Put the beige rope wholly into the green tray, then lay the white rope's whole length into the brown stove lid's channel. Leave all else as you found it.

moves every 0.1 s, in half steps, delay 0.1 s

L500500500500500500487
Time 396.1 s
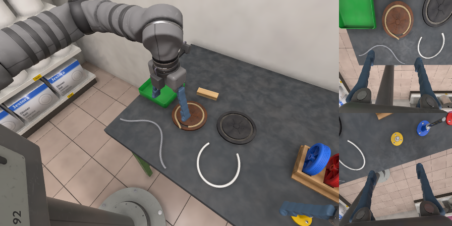C555 R573611248500600500570500429124e532562177 L495607334500600500570500429124e430554386

L502510502500490500500
L505524505500476500462
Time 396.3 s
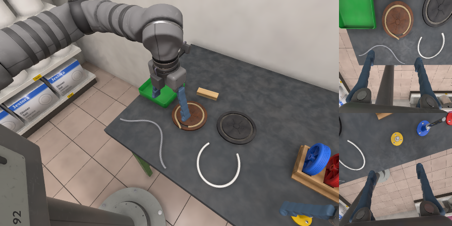C555 R573611248500600500570500429124e532562177 L495607334500600500571500430124e430555386

L509546509500456500500
L512566512500438500460
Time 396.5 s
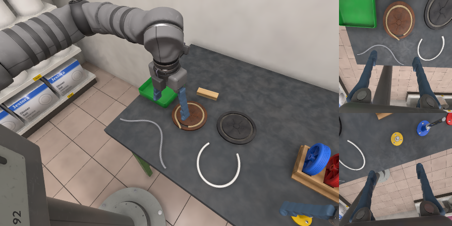C555 R573611248500600500570500429124e532562177 L496610335500600500578500438087e430557386

L514580516500426500474
L516584517500420500465e494576489
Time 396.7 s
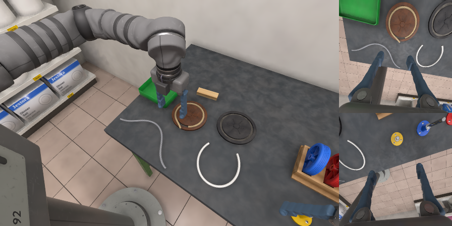C555 R573611248500600500570500429124e532562177 L497617336500600500590500456061e430562385

L516586517500418500500e492574487
L516586517500418500475e492562489
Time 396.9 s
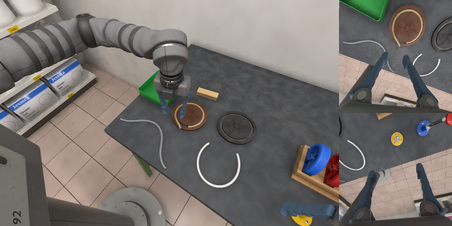C555 R573611248500600500570500429124e532562177 L498624338499600500598501479036e430569384

L516586517502420498500e493546491
L516586517502426498500e493538491
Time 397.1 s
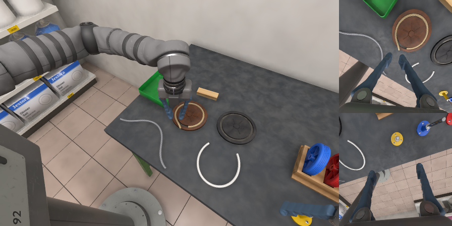C555 R573611248500600500570500429124e532562177 L500632339499600500600501503020e429573383

L514578516500440498500
L510564512500458498500
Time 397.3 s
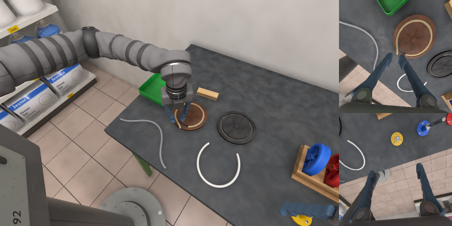C555 R573611248500600500570500429124e532562177 L501639340499600500597501523020e429576382

L507542509500474498500
hold
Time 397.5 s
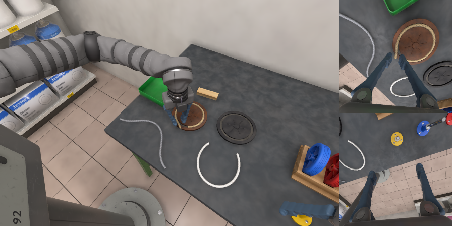C555 R573611248500600500570500429124e532562177 L502643341500600500595500532020e428579381

hold
hold
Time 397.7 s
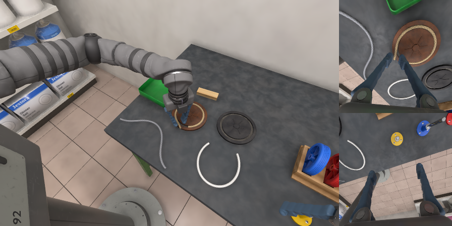C555 R573611248500600500570500429124e532562177 L502644342500600500594500534020e428580381

hold
L500512498500500500495
L500524498e500504498
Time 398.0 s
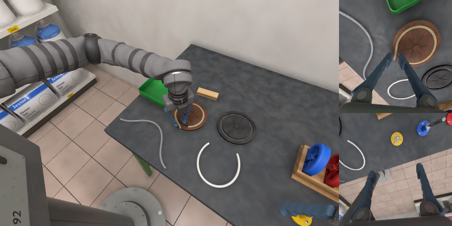C555 R573611248500600500570500429124e532562177 L502644342500600500594500534020e428580381

L500534498e502504498
L500532498500502500500e502502498
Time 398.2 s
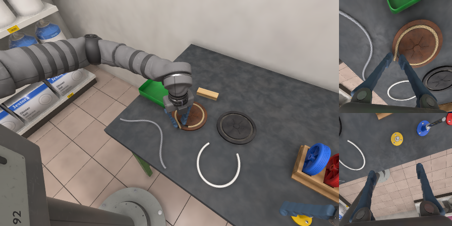C555 R573611248500600500570500429124e532562177 L502647341500600500594500534015e428580381

L500522498e500502498
hold
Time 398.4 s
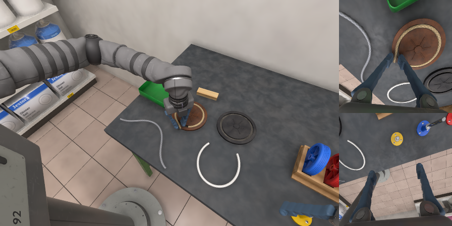C555 R573611248500600500570500429124e532562177 L502650341500600500594500533015e428580381

L500504500
L500502500500500500485
hold
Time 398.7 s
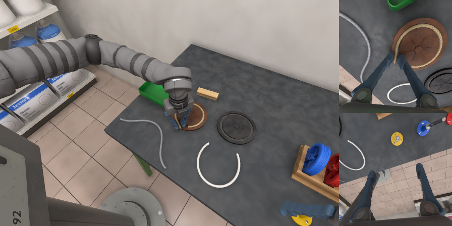C555 R573611248500600500570500429124e532562177 L502650341500600500594500533015e428580381

hold
hold
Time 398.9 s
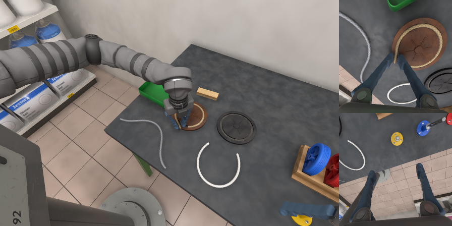C555 R573611248500600500570500429124e532562177 L502650341500600500594500533006e428581381

hold
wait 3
L500492500
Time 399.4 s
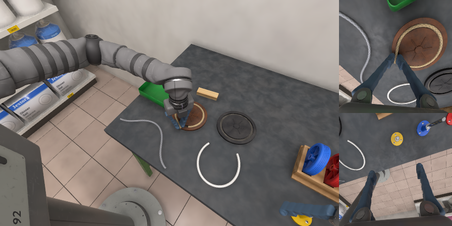C555 R573611248500600500570500429124e532562177 L502650341500600500594500533006e428581381

L502484502
L505468505
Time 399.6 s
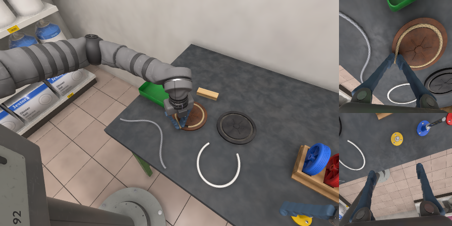C555 R573611248500600500570500429124e532562177 L502649341500600500594500533006e429580381

L507456507
L511438510
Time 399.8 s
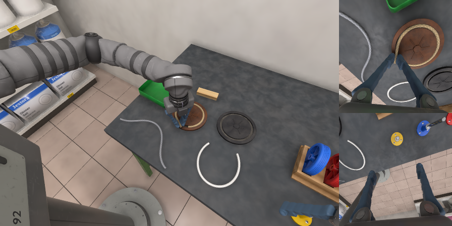C555 R573611248500600500570500429124e532562177 L503644342500600500594500533006e429578381

L512424514
L515406519
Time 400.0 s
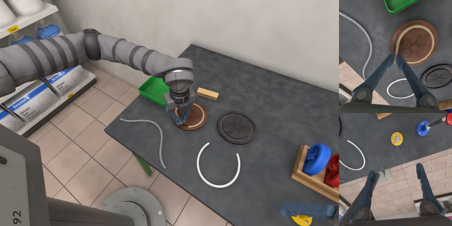C555 R573611248500600500570500429124e532562177 L504640343500600500594500533006e430574382

L517390523
L520378526e515428508
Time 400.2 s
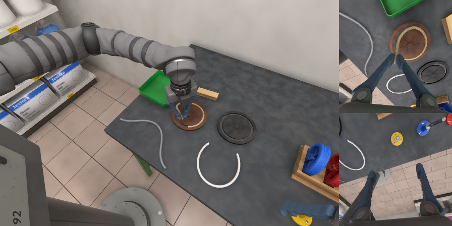C555 R573611248500600500570500429124e532562177 L505631345500600500594499533006e431568383

L520372528
L519372531
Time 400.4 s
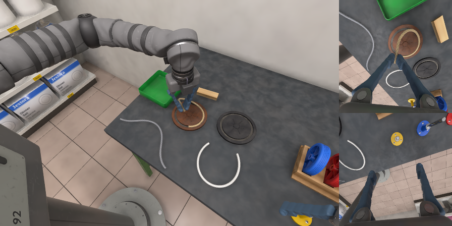C555 R573611248500600500570500429124e532562177 L507620347500600500594500533006e432562384

L517374535
L509382542500502500500
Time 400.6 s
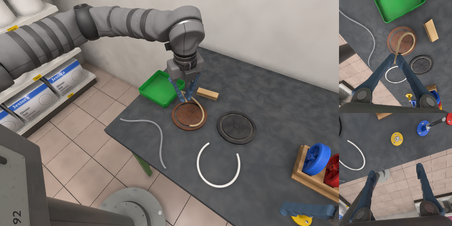C555 R573611248500600500570500429124e532562177 L508609350500600500594500533006e433555384

L500392549500504500500
L489406557500506500500
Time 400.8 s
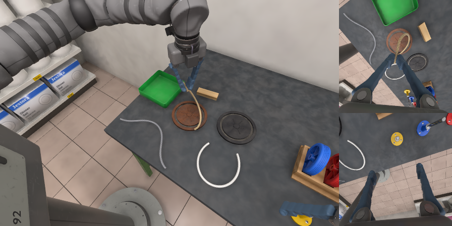C555 R573611248500600500570500429124e532562177 L509599354500600500595500532006e432548385

L478420563500508500500e469448515
L466436572500508502500e456460521
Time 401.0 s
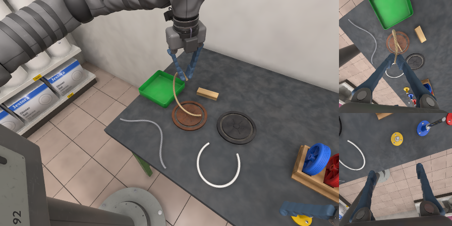C555 R573611248500600500570500429124e532562177 L508592359501600500595500530006e430543386

L455450580500510502500e445468526
L443464588502512500500
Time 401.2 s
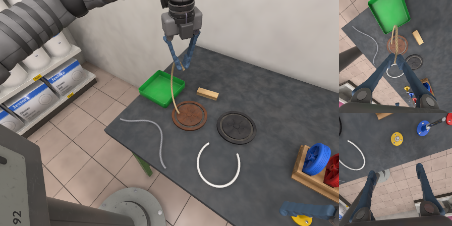C555 R573611248500600500570500429124e532562177 L504587366500600500596500527006e425540388

L437472591502514500500
L435482587502512500500
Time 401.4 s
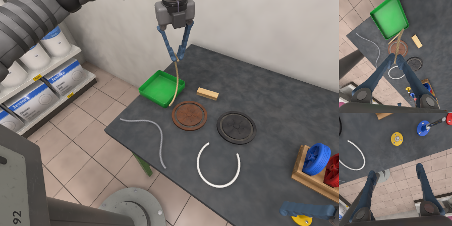C555 R573611248500600500570500429124e532562177 L499585373501600500597499524006e419538391

L441488580500512502500
L449492567500510502500
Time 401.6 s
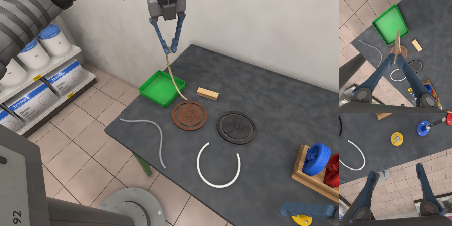C555 R573611248500600500570500429124e532562177 L494583381500600500598500520006e413537393

L457494556500508502500
L467496543500506500500
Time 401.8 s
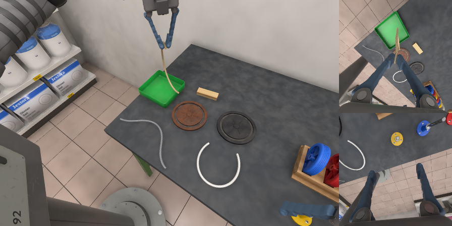C555 R573611248500600500570500429124e532562177 L489583387500600500599500517006e409536394

L477496531502504500500
L485498518
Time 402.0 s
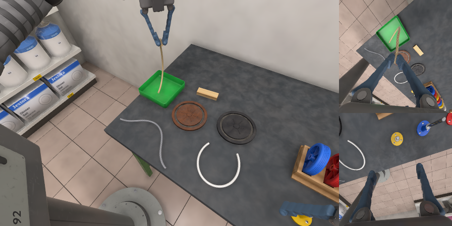C555 R573611248500600500570500429124e532562177 L487582389500600500599500516006e406536395

hold
hold
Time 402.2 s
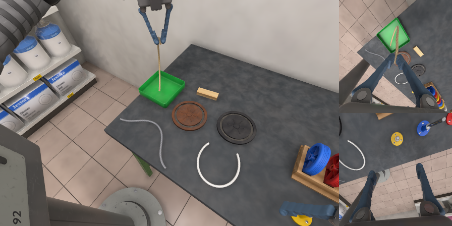C555 R573611248500600500570500429124e532562177 L487582390500600500599500515006e405535395

hold
hold
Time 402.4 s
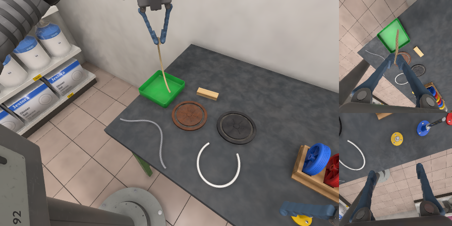C555 R573611248500600500570500429124e532562177 L487582390500600501599500515006e405535395

hold
hold
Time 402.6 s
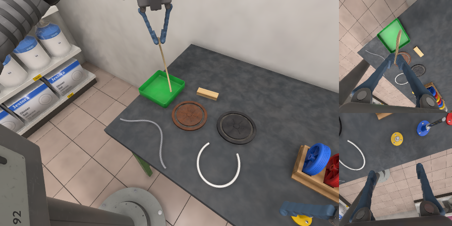C555 R573611248500600500570500429124e532562177 L487582390500600501599500516006e405535395

hold
hold
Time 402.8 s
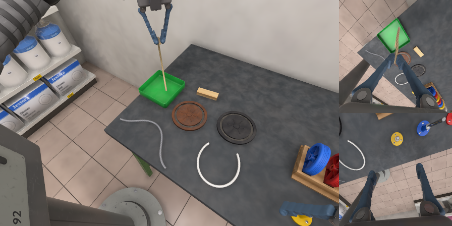C555 R573611248500600500570500429124e532562177 L487582390500600501599500516006e405535395

L502518500
L504540501
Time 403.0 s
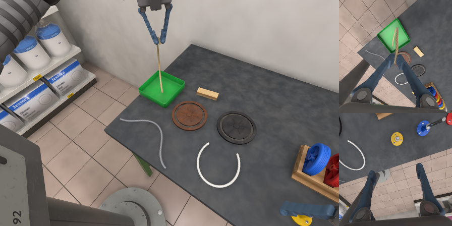C555 R573611248500600500570500429124e532562177 L487583390500600501599500516006e405536395

L504568499
L506584499e499554506
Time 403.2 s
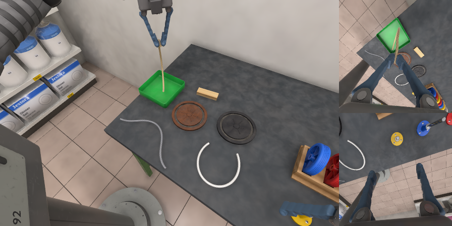C555 R573611248500600500570500429124e532562177 L487588390500600500599500515006e406538396

L503594496
L499598494
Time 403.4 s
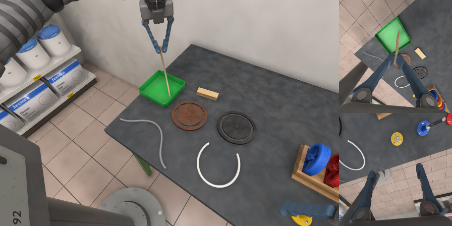C555 R573611248500600500570500429124e532562177 L488596390500600500599500516006e406543396

L494588489
L490578486
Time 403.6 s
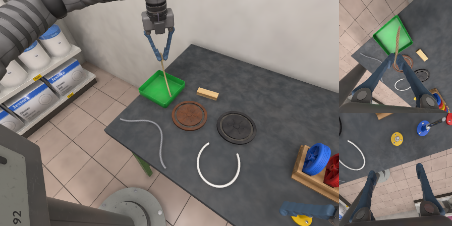C555 R573611248500600500570500429124e532562177 L487604389499600501599500516006e405548396

L488568486
L484566485
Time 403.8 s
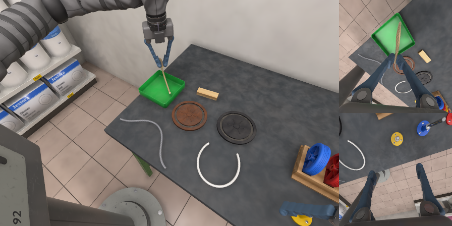C555 R573611248500600500570500429124e532562177 L486611387500600501599500516006e404551397

L480568485
L478572484498500500500
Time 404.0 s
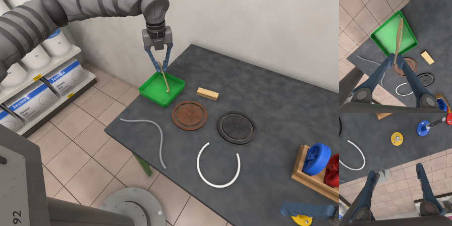C555 R573611248500600500570500429124e532562177 L485616386500600501599500516006e402554397

L480568485
L483562489
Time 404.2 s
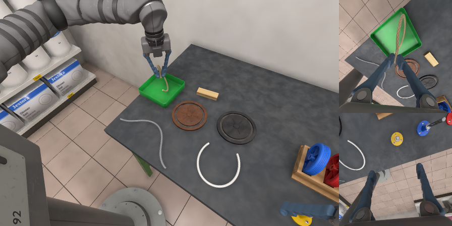C555 R573611248500600500570500429124e532562177 L483622385500600500599500516006e400557397

L485564492
L487570492
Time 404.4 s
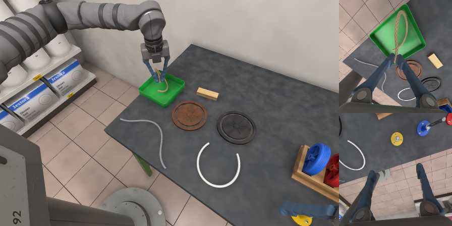C555 R573611248500600500570500429124e532562177 L481629384500600500599500515006e399559397

L491568494
L495560495
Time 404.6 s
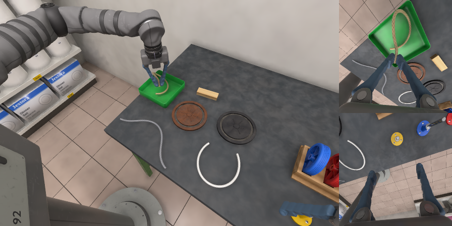C555 R573611248500600500570500429124e532562177 L481633384500600500599500516006e398562397

L498562498
L500572500
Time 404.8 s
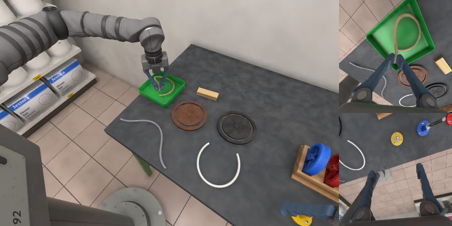C555 R573611248500600500570500429124e532562177 L480638383500600500599500515006e398565396

L502572502
L502562502500500498520
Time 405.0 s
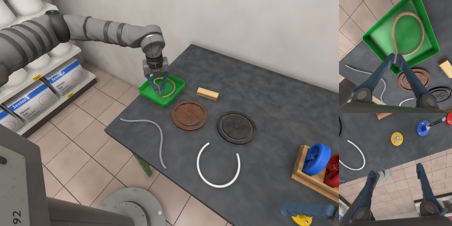C555 R573611248500600500570500429124e532562177 L480645384499600500599501516006e399567396

L502538502
L500518500
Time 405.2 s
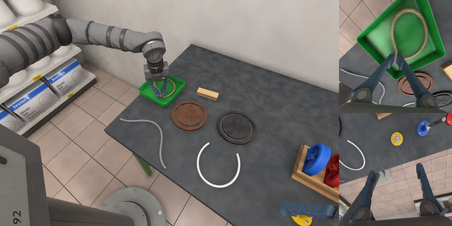C555 R573611248500600500570500429124e532562177 L480649384500600500599500516008e399569395

hold
hold
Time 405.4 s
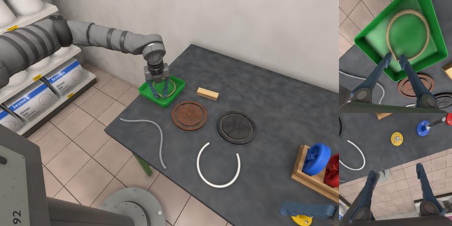C555 R573611248500600500570500429124e532562177 L481649384500600500599500516026e399570395

hold
hold
hold
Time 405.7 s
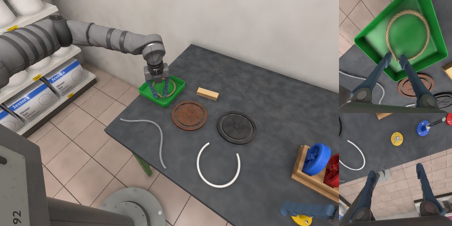C555 R573611248500600500570500429124e532562177 L481649384500600500599500516026e399570395

L501484508500500500511
L504464515500500500522
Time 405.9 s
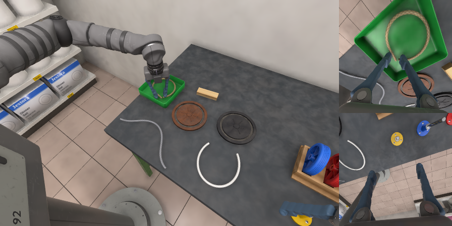C555 R573611248500600500570500429124e532562177 L481649384500600500599500515026e399570395

L505430519
L506408511e503464507
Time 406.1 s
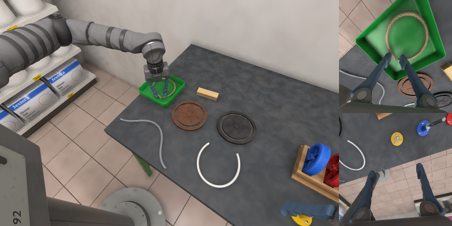C555 R573611248500600500570500429124e532562177 L481646385501600500599499516028e398567396

L515410482500492502500
L527432444500484502497
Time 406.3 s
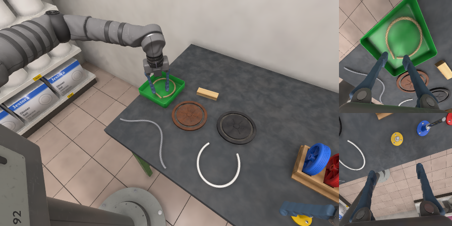C555 R573611248500600500570500429124e532562177 L481638386501600500599499516048e399564396

L546464402500472502500
L557488373500466500494
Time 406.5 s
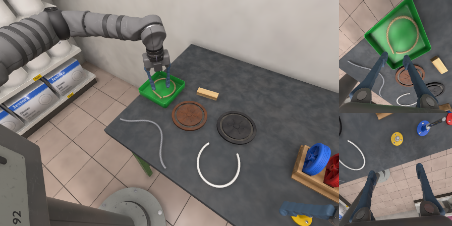C555 R573611248500600500570500429124e532562177 L484632381500600500598500521048e403563396

L563504358500460500500
L566510353500460500496
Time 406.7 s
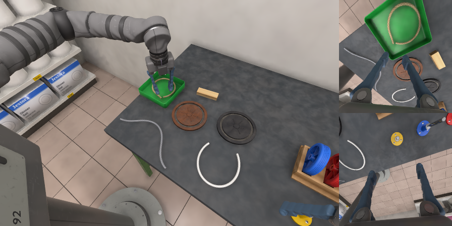C555 R573611248500600500570500429124e532562177 L490632366500600500594500534042e411565393

L567510351500458500500e610536449
L567508349500458500497e611538439
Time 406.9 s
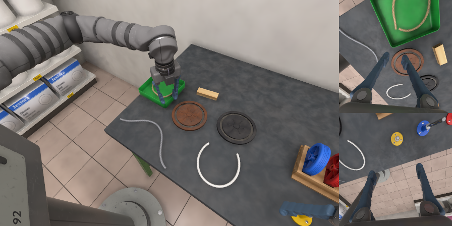C555 R573611248500600500570500429124e532562177 L496632354500600500589500546038e420568389

L567508349500458500500e611538429
L567508349500460500497e610532422
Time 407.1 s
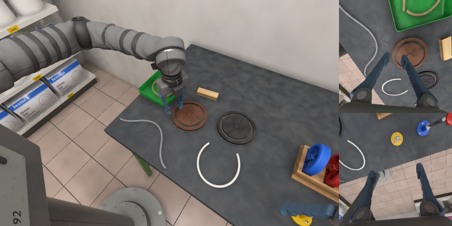C555 R573611248500600500570500429124e532562177 L500633344500600500584500554035e430571383

L567510349500460500500e609516416
L567510349498460498496e606508410
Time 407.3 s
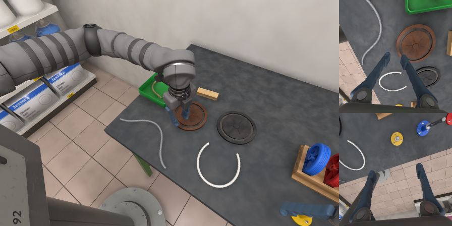C555 R573611248500600500570500429124e532562177 L506634331500600500577500564032e439573376

L567510349498458498500e601498403
L567508351500458498497e596498394
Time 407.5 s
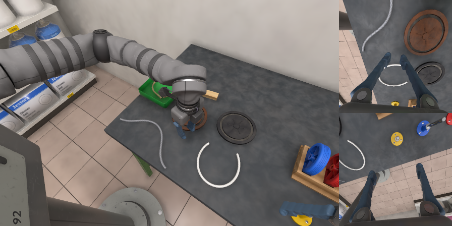C555 R573611248500600500570500429124e532562177 L511635318499600500569500573028e448573368

L566510353500460498500e591492387
L563514358500462498500e580498381
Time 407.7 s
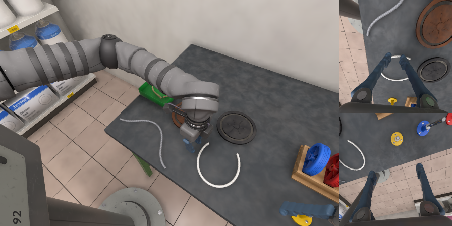C555 R573611248500600500570500429124e532562177 L517635305499600500559500581025e456573358

L554528379498470498500e562506392
L542542403498478498500e543510412
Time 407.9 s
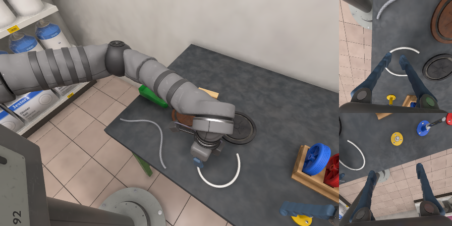C555 R573611248500600500570500429124e532562177 L522637293499600501550500587025e462572347

L528552438498488498500
L518550462
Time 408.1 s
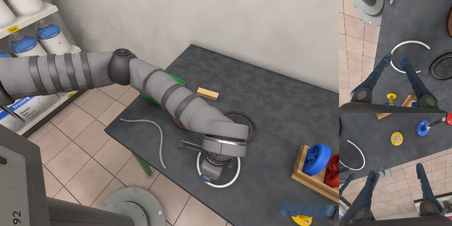C555 R573611248500600500570500429124e532562177 L525640285499600500544500590025e465573341

L509536483
hold
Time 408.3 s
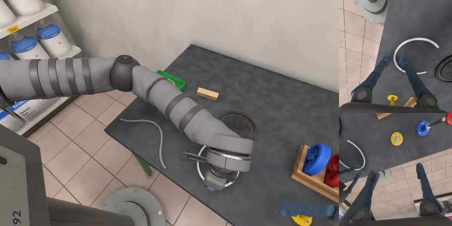C555 R573611248500600500570500429124e532562177 L527645282499600500543500590025e466575338

hold
hold
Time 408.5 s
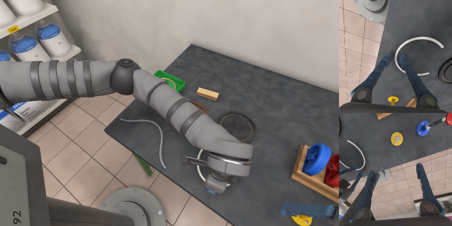C555 R573611248500600500570500429124e532562177 L527646282500600500543500590025e466576338

hold
L504514503500496500493
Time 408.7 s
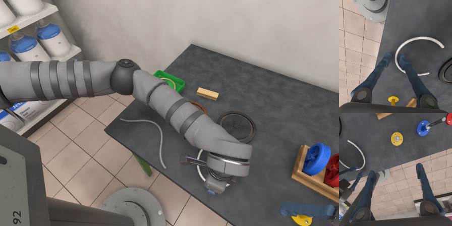C555 R573611248500600500570500429124e532562177 L527646282500600500543500590025e465576338

L508528503500492500500
L508538503
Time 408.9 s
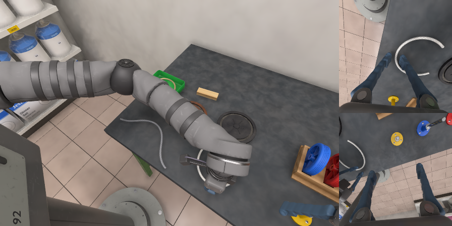C555 R573611248500600500570500429124e532562177 L527647282500600500542500591024e465577338

L504538501
L502526500
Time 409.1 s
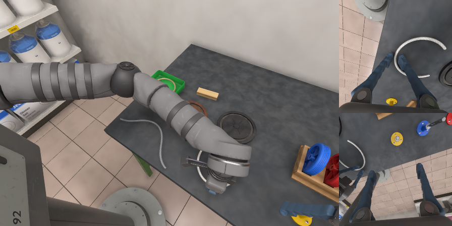C555 R573611248500600500570500429124e532562177 L528651282500600500540500592018e465579337

hold
hold
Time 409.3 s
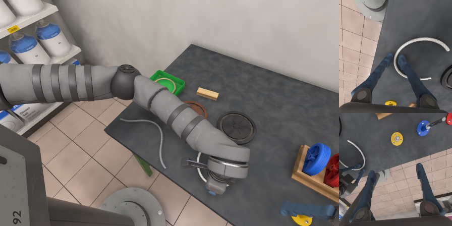C555 R573611248500600500570500429124e532562177 L528652282500600500540500592018e465579337

L500504500500500500491
L500504500500500500491
L500504500500500500491
hold
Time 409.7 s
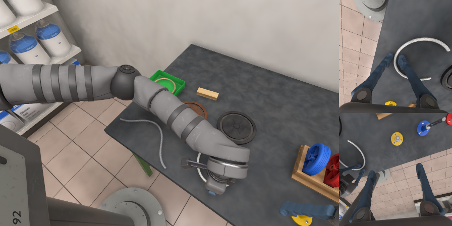C555 R573611248500600500570500429124e532562177 L528652282500600500540500592018e465579337

hold
L500504500500500500490
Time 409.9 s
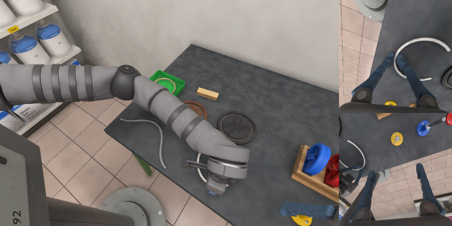C555 R573611248500600500570500429124e532562177 L528653282500600500540500592008e465579337

hold
hold
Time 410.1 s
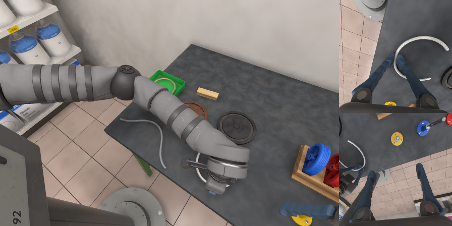C555 R573611248500600500570500429124e532562177 L528653282500600500540500592006e465580337

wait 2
L500494500
L502486502
L503470505
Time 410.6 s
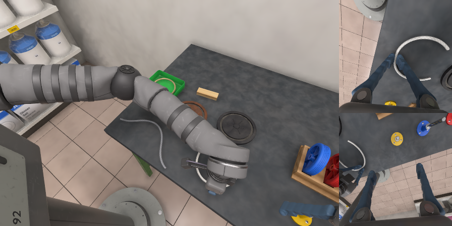C555 R573611248500600500570500429124e532562177 L528652282500600500540500592006e465579337

L503456509
L506442513
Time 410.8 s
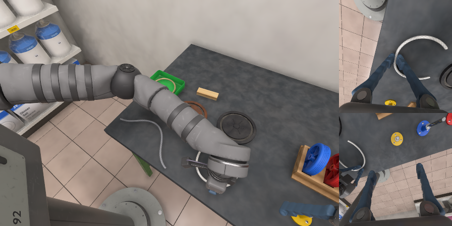C555 R573611248500600500570500429124e532562177 L528650283500600500540500592006e465577338

L507428517
L510414524
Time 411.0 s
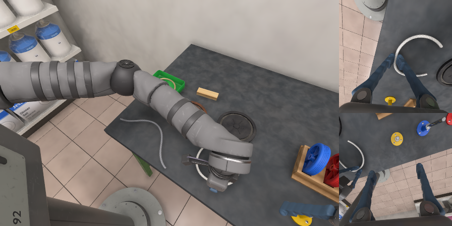C555 R573611248500600500570500429124e532562177 L529645284500600500540500592006e466573339

L511402530
L512396538500502502500e504436525
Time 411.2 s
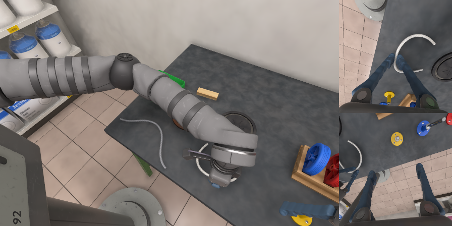C555 R573611248500600500570500429124e532562177 L530635287501600500540500592006e466568341

L511396544500506502500
L510404554500508500500
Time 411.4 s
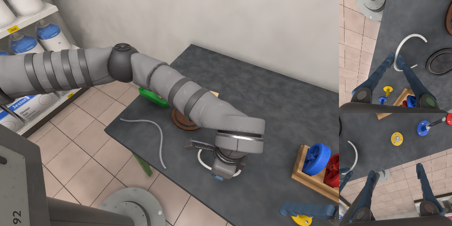C555 R573611248500600500570500429124e532562177 L531628289500600500541500591006e467563344

L508414564500512500500
L502428573500518500500
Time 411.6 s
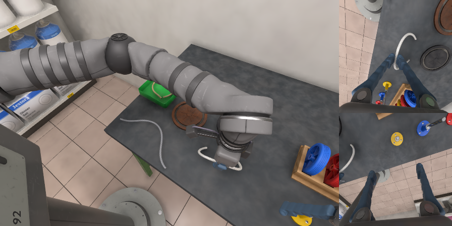C555 R573611248500600500570500429124e532562177 L532620294500600500543500590006e466557347

L497440583500522500500
L491454592500528500500
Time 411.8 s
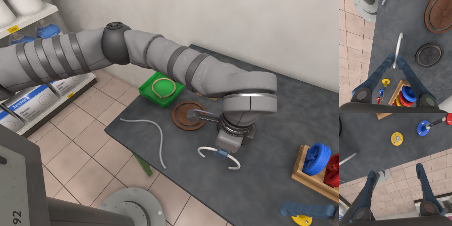C555 R573611248500600500570500429124e532562177 L532614300501600500548500588006e464553351

L488466601500532502500
L483478607500536502500e460478560
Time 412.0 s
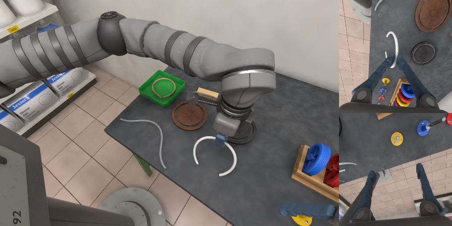C555 R573611248500600500570500429124e532562177 L531610308501600500555500583006e461550356

L480486612502540500500e456484562
L478490614502542500500
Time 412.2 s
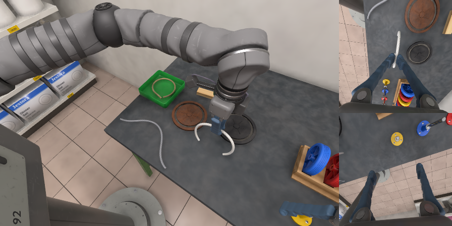C555 R573611248500600500570500429124e532562177 L530608317500600499564500577006e457548362

L477494616502542500500
L477494616500542500500
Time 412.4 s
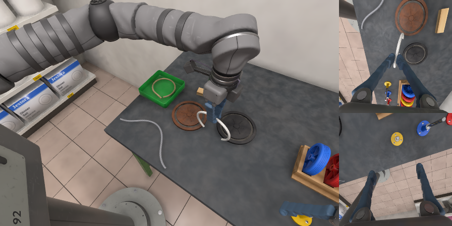C555 R573611248500600500570500429124e532562177 L528607327500600500573500568006e453547367

L478494614500540500500
L479494604500538500500
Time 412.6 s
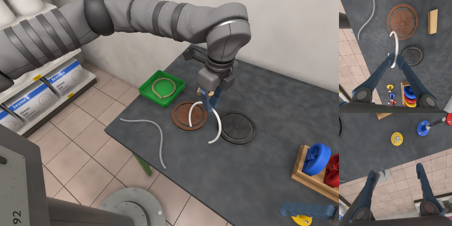C555 R573611248500600500570500429124e532562177 L526607337500600500581500559006e449545372

L481496592500534500500
L484496576502528500500
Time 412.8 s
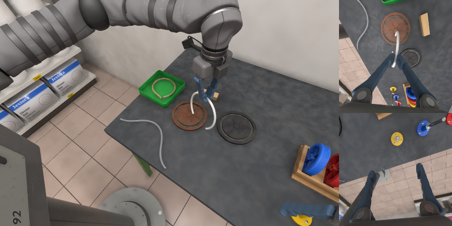C555 R573611248500600500570500429124e532562177 L525607346500600500587500549006e445544375

L488496565502524500500
L490498549502518500500
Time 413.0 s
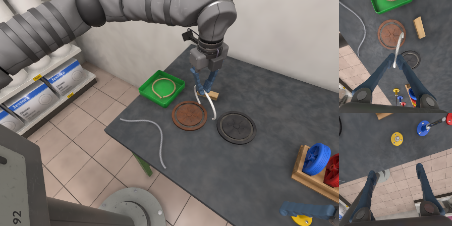C555 R573611248500600500570500429124e532562177 L523606354500600500592500540006e443543377

L494498536500512502500
L497500522500506500500
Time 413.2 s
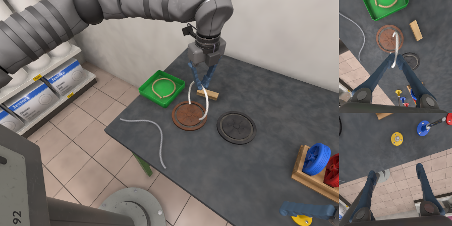C555 R573611248500600500570500429124e532562177 L523606357500600500593500537006e442542378

L498500510500504500500
hold
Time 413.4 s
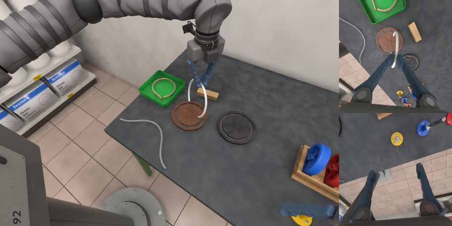C555 R573611248500600500570500429124e532562177 L523606358500600500594500535006e441542378

hold
hold
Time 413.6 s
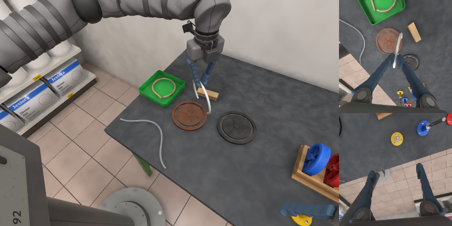C555 R573611248500600500570500429124e532562177 L522606358500600500594500534006e441542378

hold
hold
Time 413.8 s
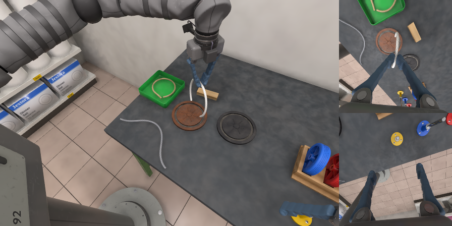C555 R573611248500600500570500429124e532562177 L522606359500600500594500534006e441542378

hold
hold
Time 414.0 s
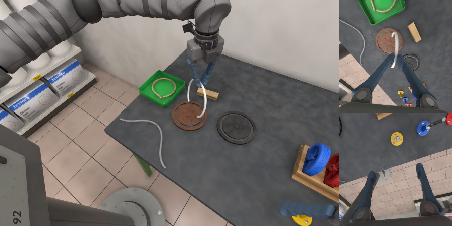C555 R573611248500600500570500429124e532562177 L522606358500600500594500534006e441542378

hold
hold
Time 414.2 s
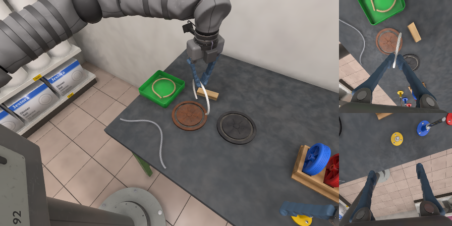C555 R573611248500600500570500429124e532562177 L522606358500600500594500534006e441542378

hold
hold
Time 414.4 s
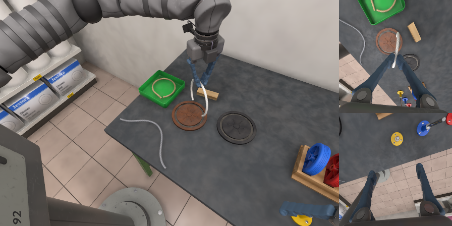C555 R573611248500600500570500429124e532562177 L522606358500600500594500534006e441542378

hold
hold
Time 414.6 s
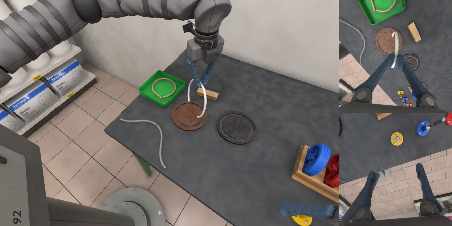C555 R573611248500600500570500429124e532562177 L522606358500600500594500534006e441542378

hold
hold
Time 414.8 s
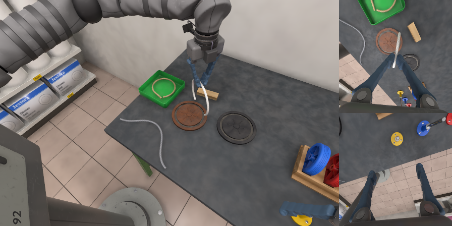C555 R573611248500600500570500429124e532562177 L522606358500600500594500534006e441542378

hold
hold
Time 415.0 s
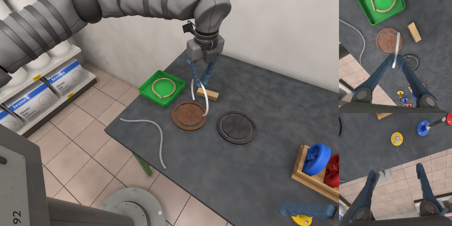C555 R573611248500600500570500429124e532562177 L522606358500600500594500534006e441542378

hold
L500514502
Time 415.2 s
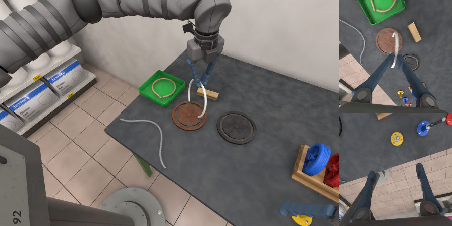C555 R573611248500600500570500429124e532562177 L522606358500600500594500534006e441542378

L497528504
L493540503
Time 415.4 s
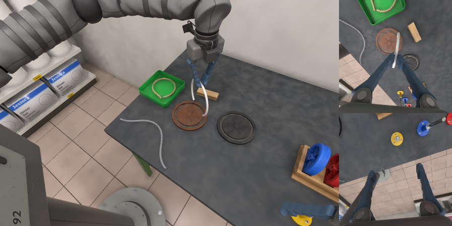C555 R573611248500600500570500429124e532562177 L522607359500600500594500534006e441543378

L488542500
L481540495
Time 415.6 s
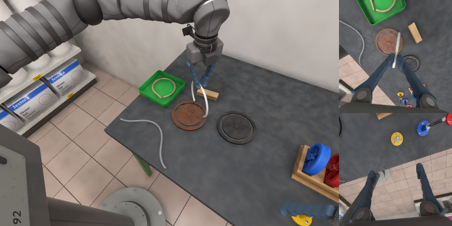C555 R573611248500600500570500429124e532562177 L522611359500600500594500534006e440545379

L473536490e479530517
L468530487
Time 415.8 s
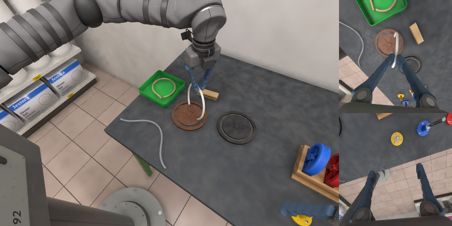C555 R573611248500600500570500429124e532562177 L520614358500600500594500534006e439547380

L466524486
L456526483
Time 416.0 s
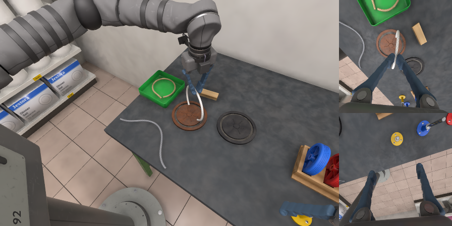C555 R573611248500600500570500429124e532562177 L517617357500600500594500534006e437550382

L449530480
L451530480
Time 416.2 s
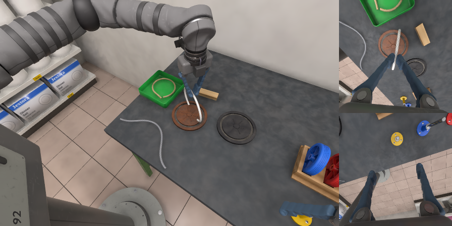C555 R573611248500600500570500429124e532562177 L514619356500600500594499534006e434551384

L456530483
L460536483
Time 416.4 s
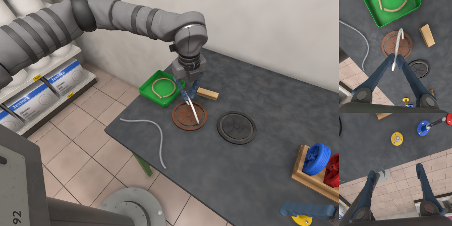C555 R573611248500600500570500429124e532562177 L508622354501600500594499534006e431553386

L462546484
L471550489
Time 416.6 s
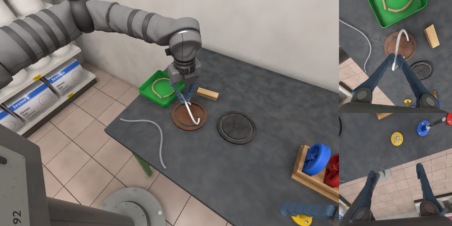C555 R573611248500600500570500429124e532562177 L506624353500600500594500534006e429555387

L483548493
L494552497
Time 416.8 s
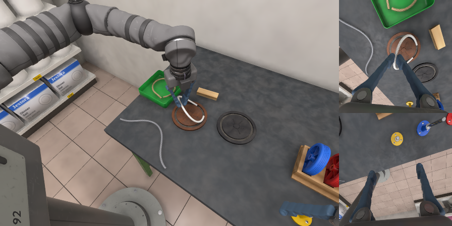C555 R573611248500600500570500429124e532562177 L504629352500600500594500534005e428557387

L500560498
L504558501
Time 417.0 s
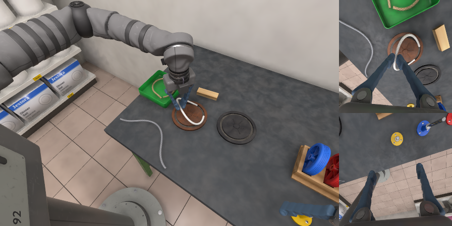C555 R573611248500600500570500429124e532562177 L503633352500600500594500534005e428560387

L506552501
L506546501
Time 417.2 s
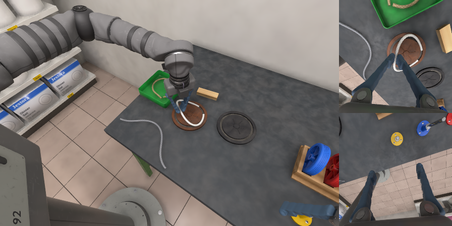C555 R573611248500600500570500429124e532562177 L503638352500600500594500534005e428562386

L502546498
L494544497
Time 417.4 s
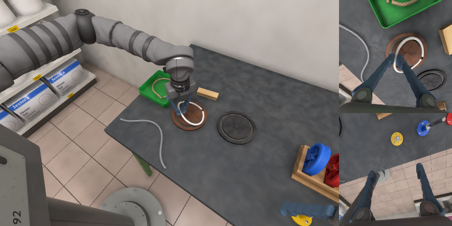C555 R573611248500600500570500429124e532562177 L504642352500600500594500534005e429564385

L487540494
L477530492
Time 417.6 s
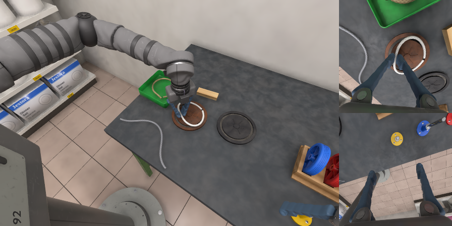C555 R573611248500600500570500429124e532562177 L503646351500600500594500534005e428566385

L471522489
L477512492
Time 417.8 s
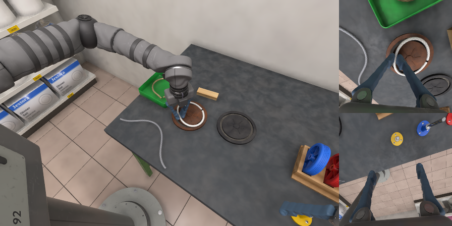C555 R573611248500600500570500429124e532562177 L501649351500600500594500534005e427568386

hold
hold
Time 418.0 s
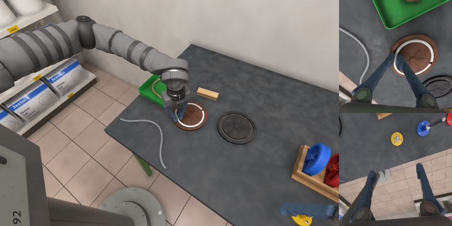C555 R573611248500600500570500429124e532562177 L499650350500600500594499534005e426568386

hold
hold
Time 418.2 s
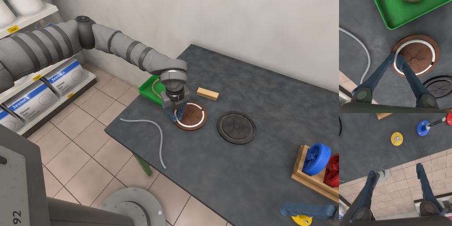C555 R573611248500600500570500429124e532562177 L499650350500600500594500534005e426568386

L500500500500500500510
L500500500500500500507
hold
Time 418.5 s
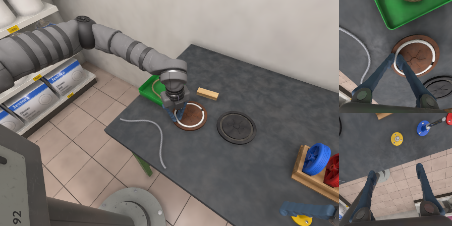C555 R573611248500600500570500429124e532562177 L499650350500600500594500534007e426568386

hold
hold
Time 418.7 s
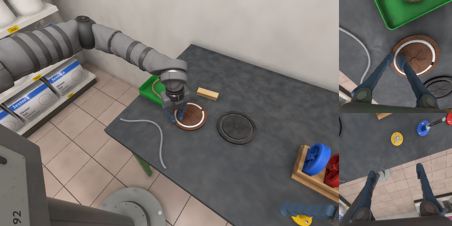C555 R573611248500600500570500429124e532562177 L499650350500600500594500534013e426568386

L500492500
L496484497
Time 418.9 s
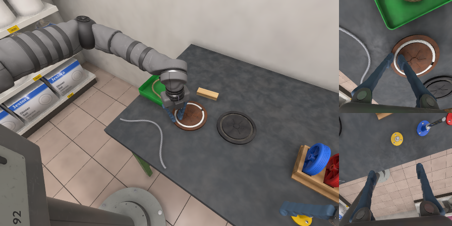C555 R573611248500600500570500429124e532562177 L499650350500600500594500534013e426568386

L487482494
L477490490
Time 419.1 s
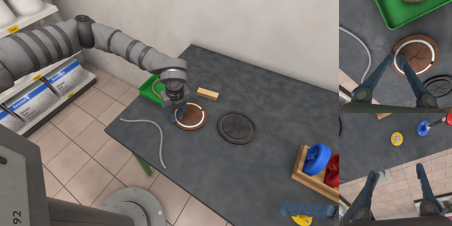C555 R573611248500600500570500429124e532562177 L498648350500600500594500534013e425567387

L479506493e485510506
L486518496
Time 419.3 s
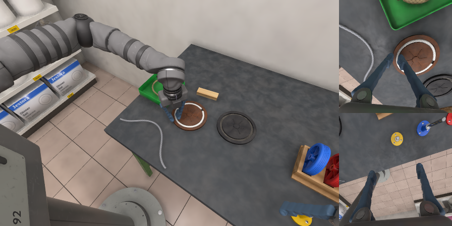C555 R573611248500600500570500429124e532562177 L496648349500600500594500534013e424567388

L494518499
L500510500
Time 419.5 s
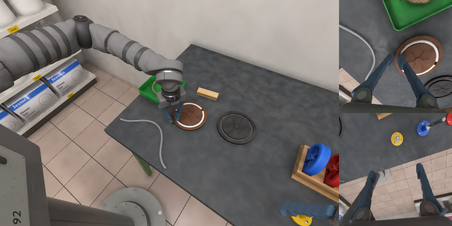C555 R573611248500600500570500429124e532562177 L496649349500600500594500534013e423569388

hold
hold
L500488500
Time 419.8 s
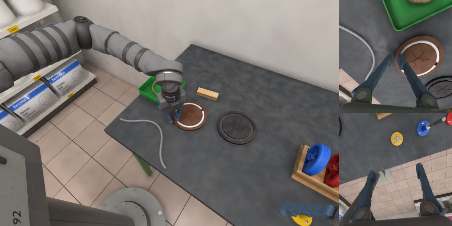C555 R573611248500600500570500429124e532562177 L496649349500600500594500534012e423569387

L498468498500500500516
L489438494
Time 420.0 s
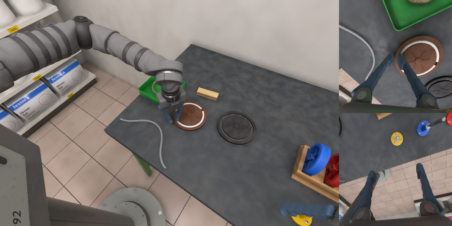C555 R573611248500600500570500429124e532562177 L496648349500600500594500534013e423568388

L475416490500500500537
L464400486
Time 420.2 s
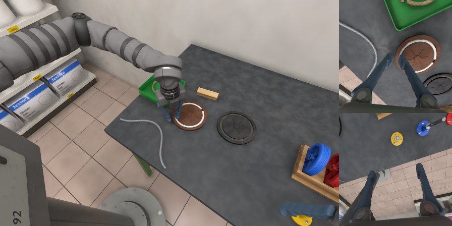C555 R573611248500600500570500429124e532562177 L494641348501600500594499534044e422564389

L456400483500500502516
L460414485
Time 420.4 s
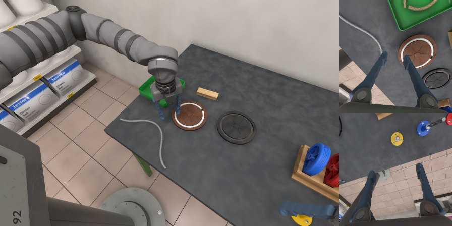C555 R573611248500600500570500429124e532562177 L491632347501600500594499534060e420559391

L467434489
L481462493
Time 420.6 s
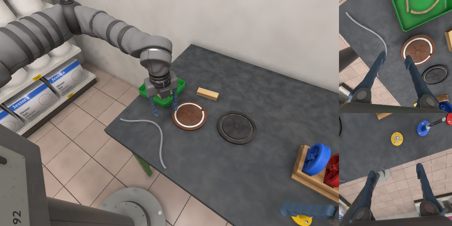C555 R573611248500600500570500429124e532562177 L487626346501600500594499534060e418556392

hold
hold
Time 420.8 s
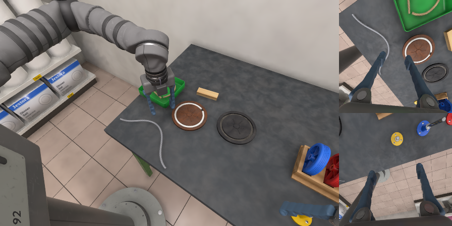C555 R573611248500600500570500429124e532562177 L486624345500600500594500534060e417554392

L500498500
hold
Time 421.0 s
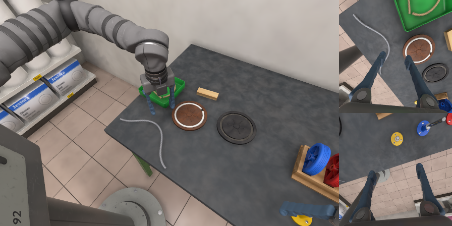C555 R573611248500600500570500429124e532562177 L486624345500600500594500534060e417554392

hold
hold
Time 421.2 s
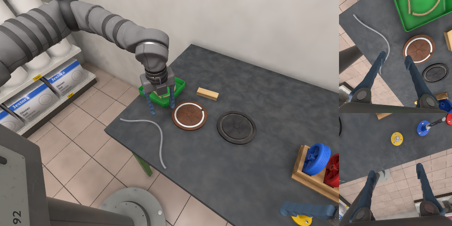C555 R573611248500600500570500429124e532562177 L486624345500600500594500534060e417554392

hold
hold
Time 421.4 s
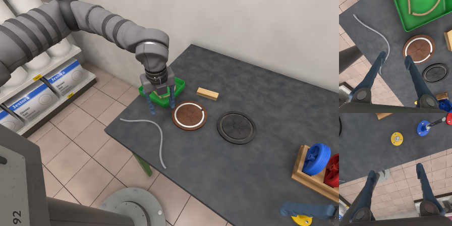C555 R573611248500600500570500429124e532562177 L486624345500600500594500534060e418554392

hold
hold
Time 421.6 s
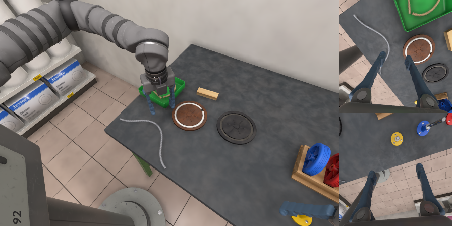C555 R573611248500600500570500429124e532562177 L486624345500600500594500534060e418554392

done
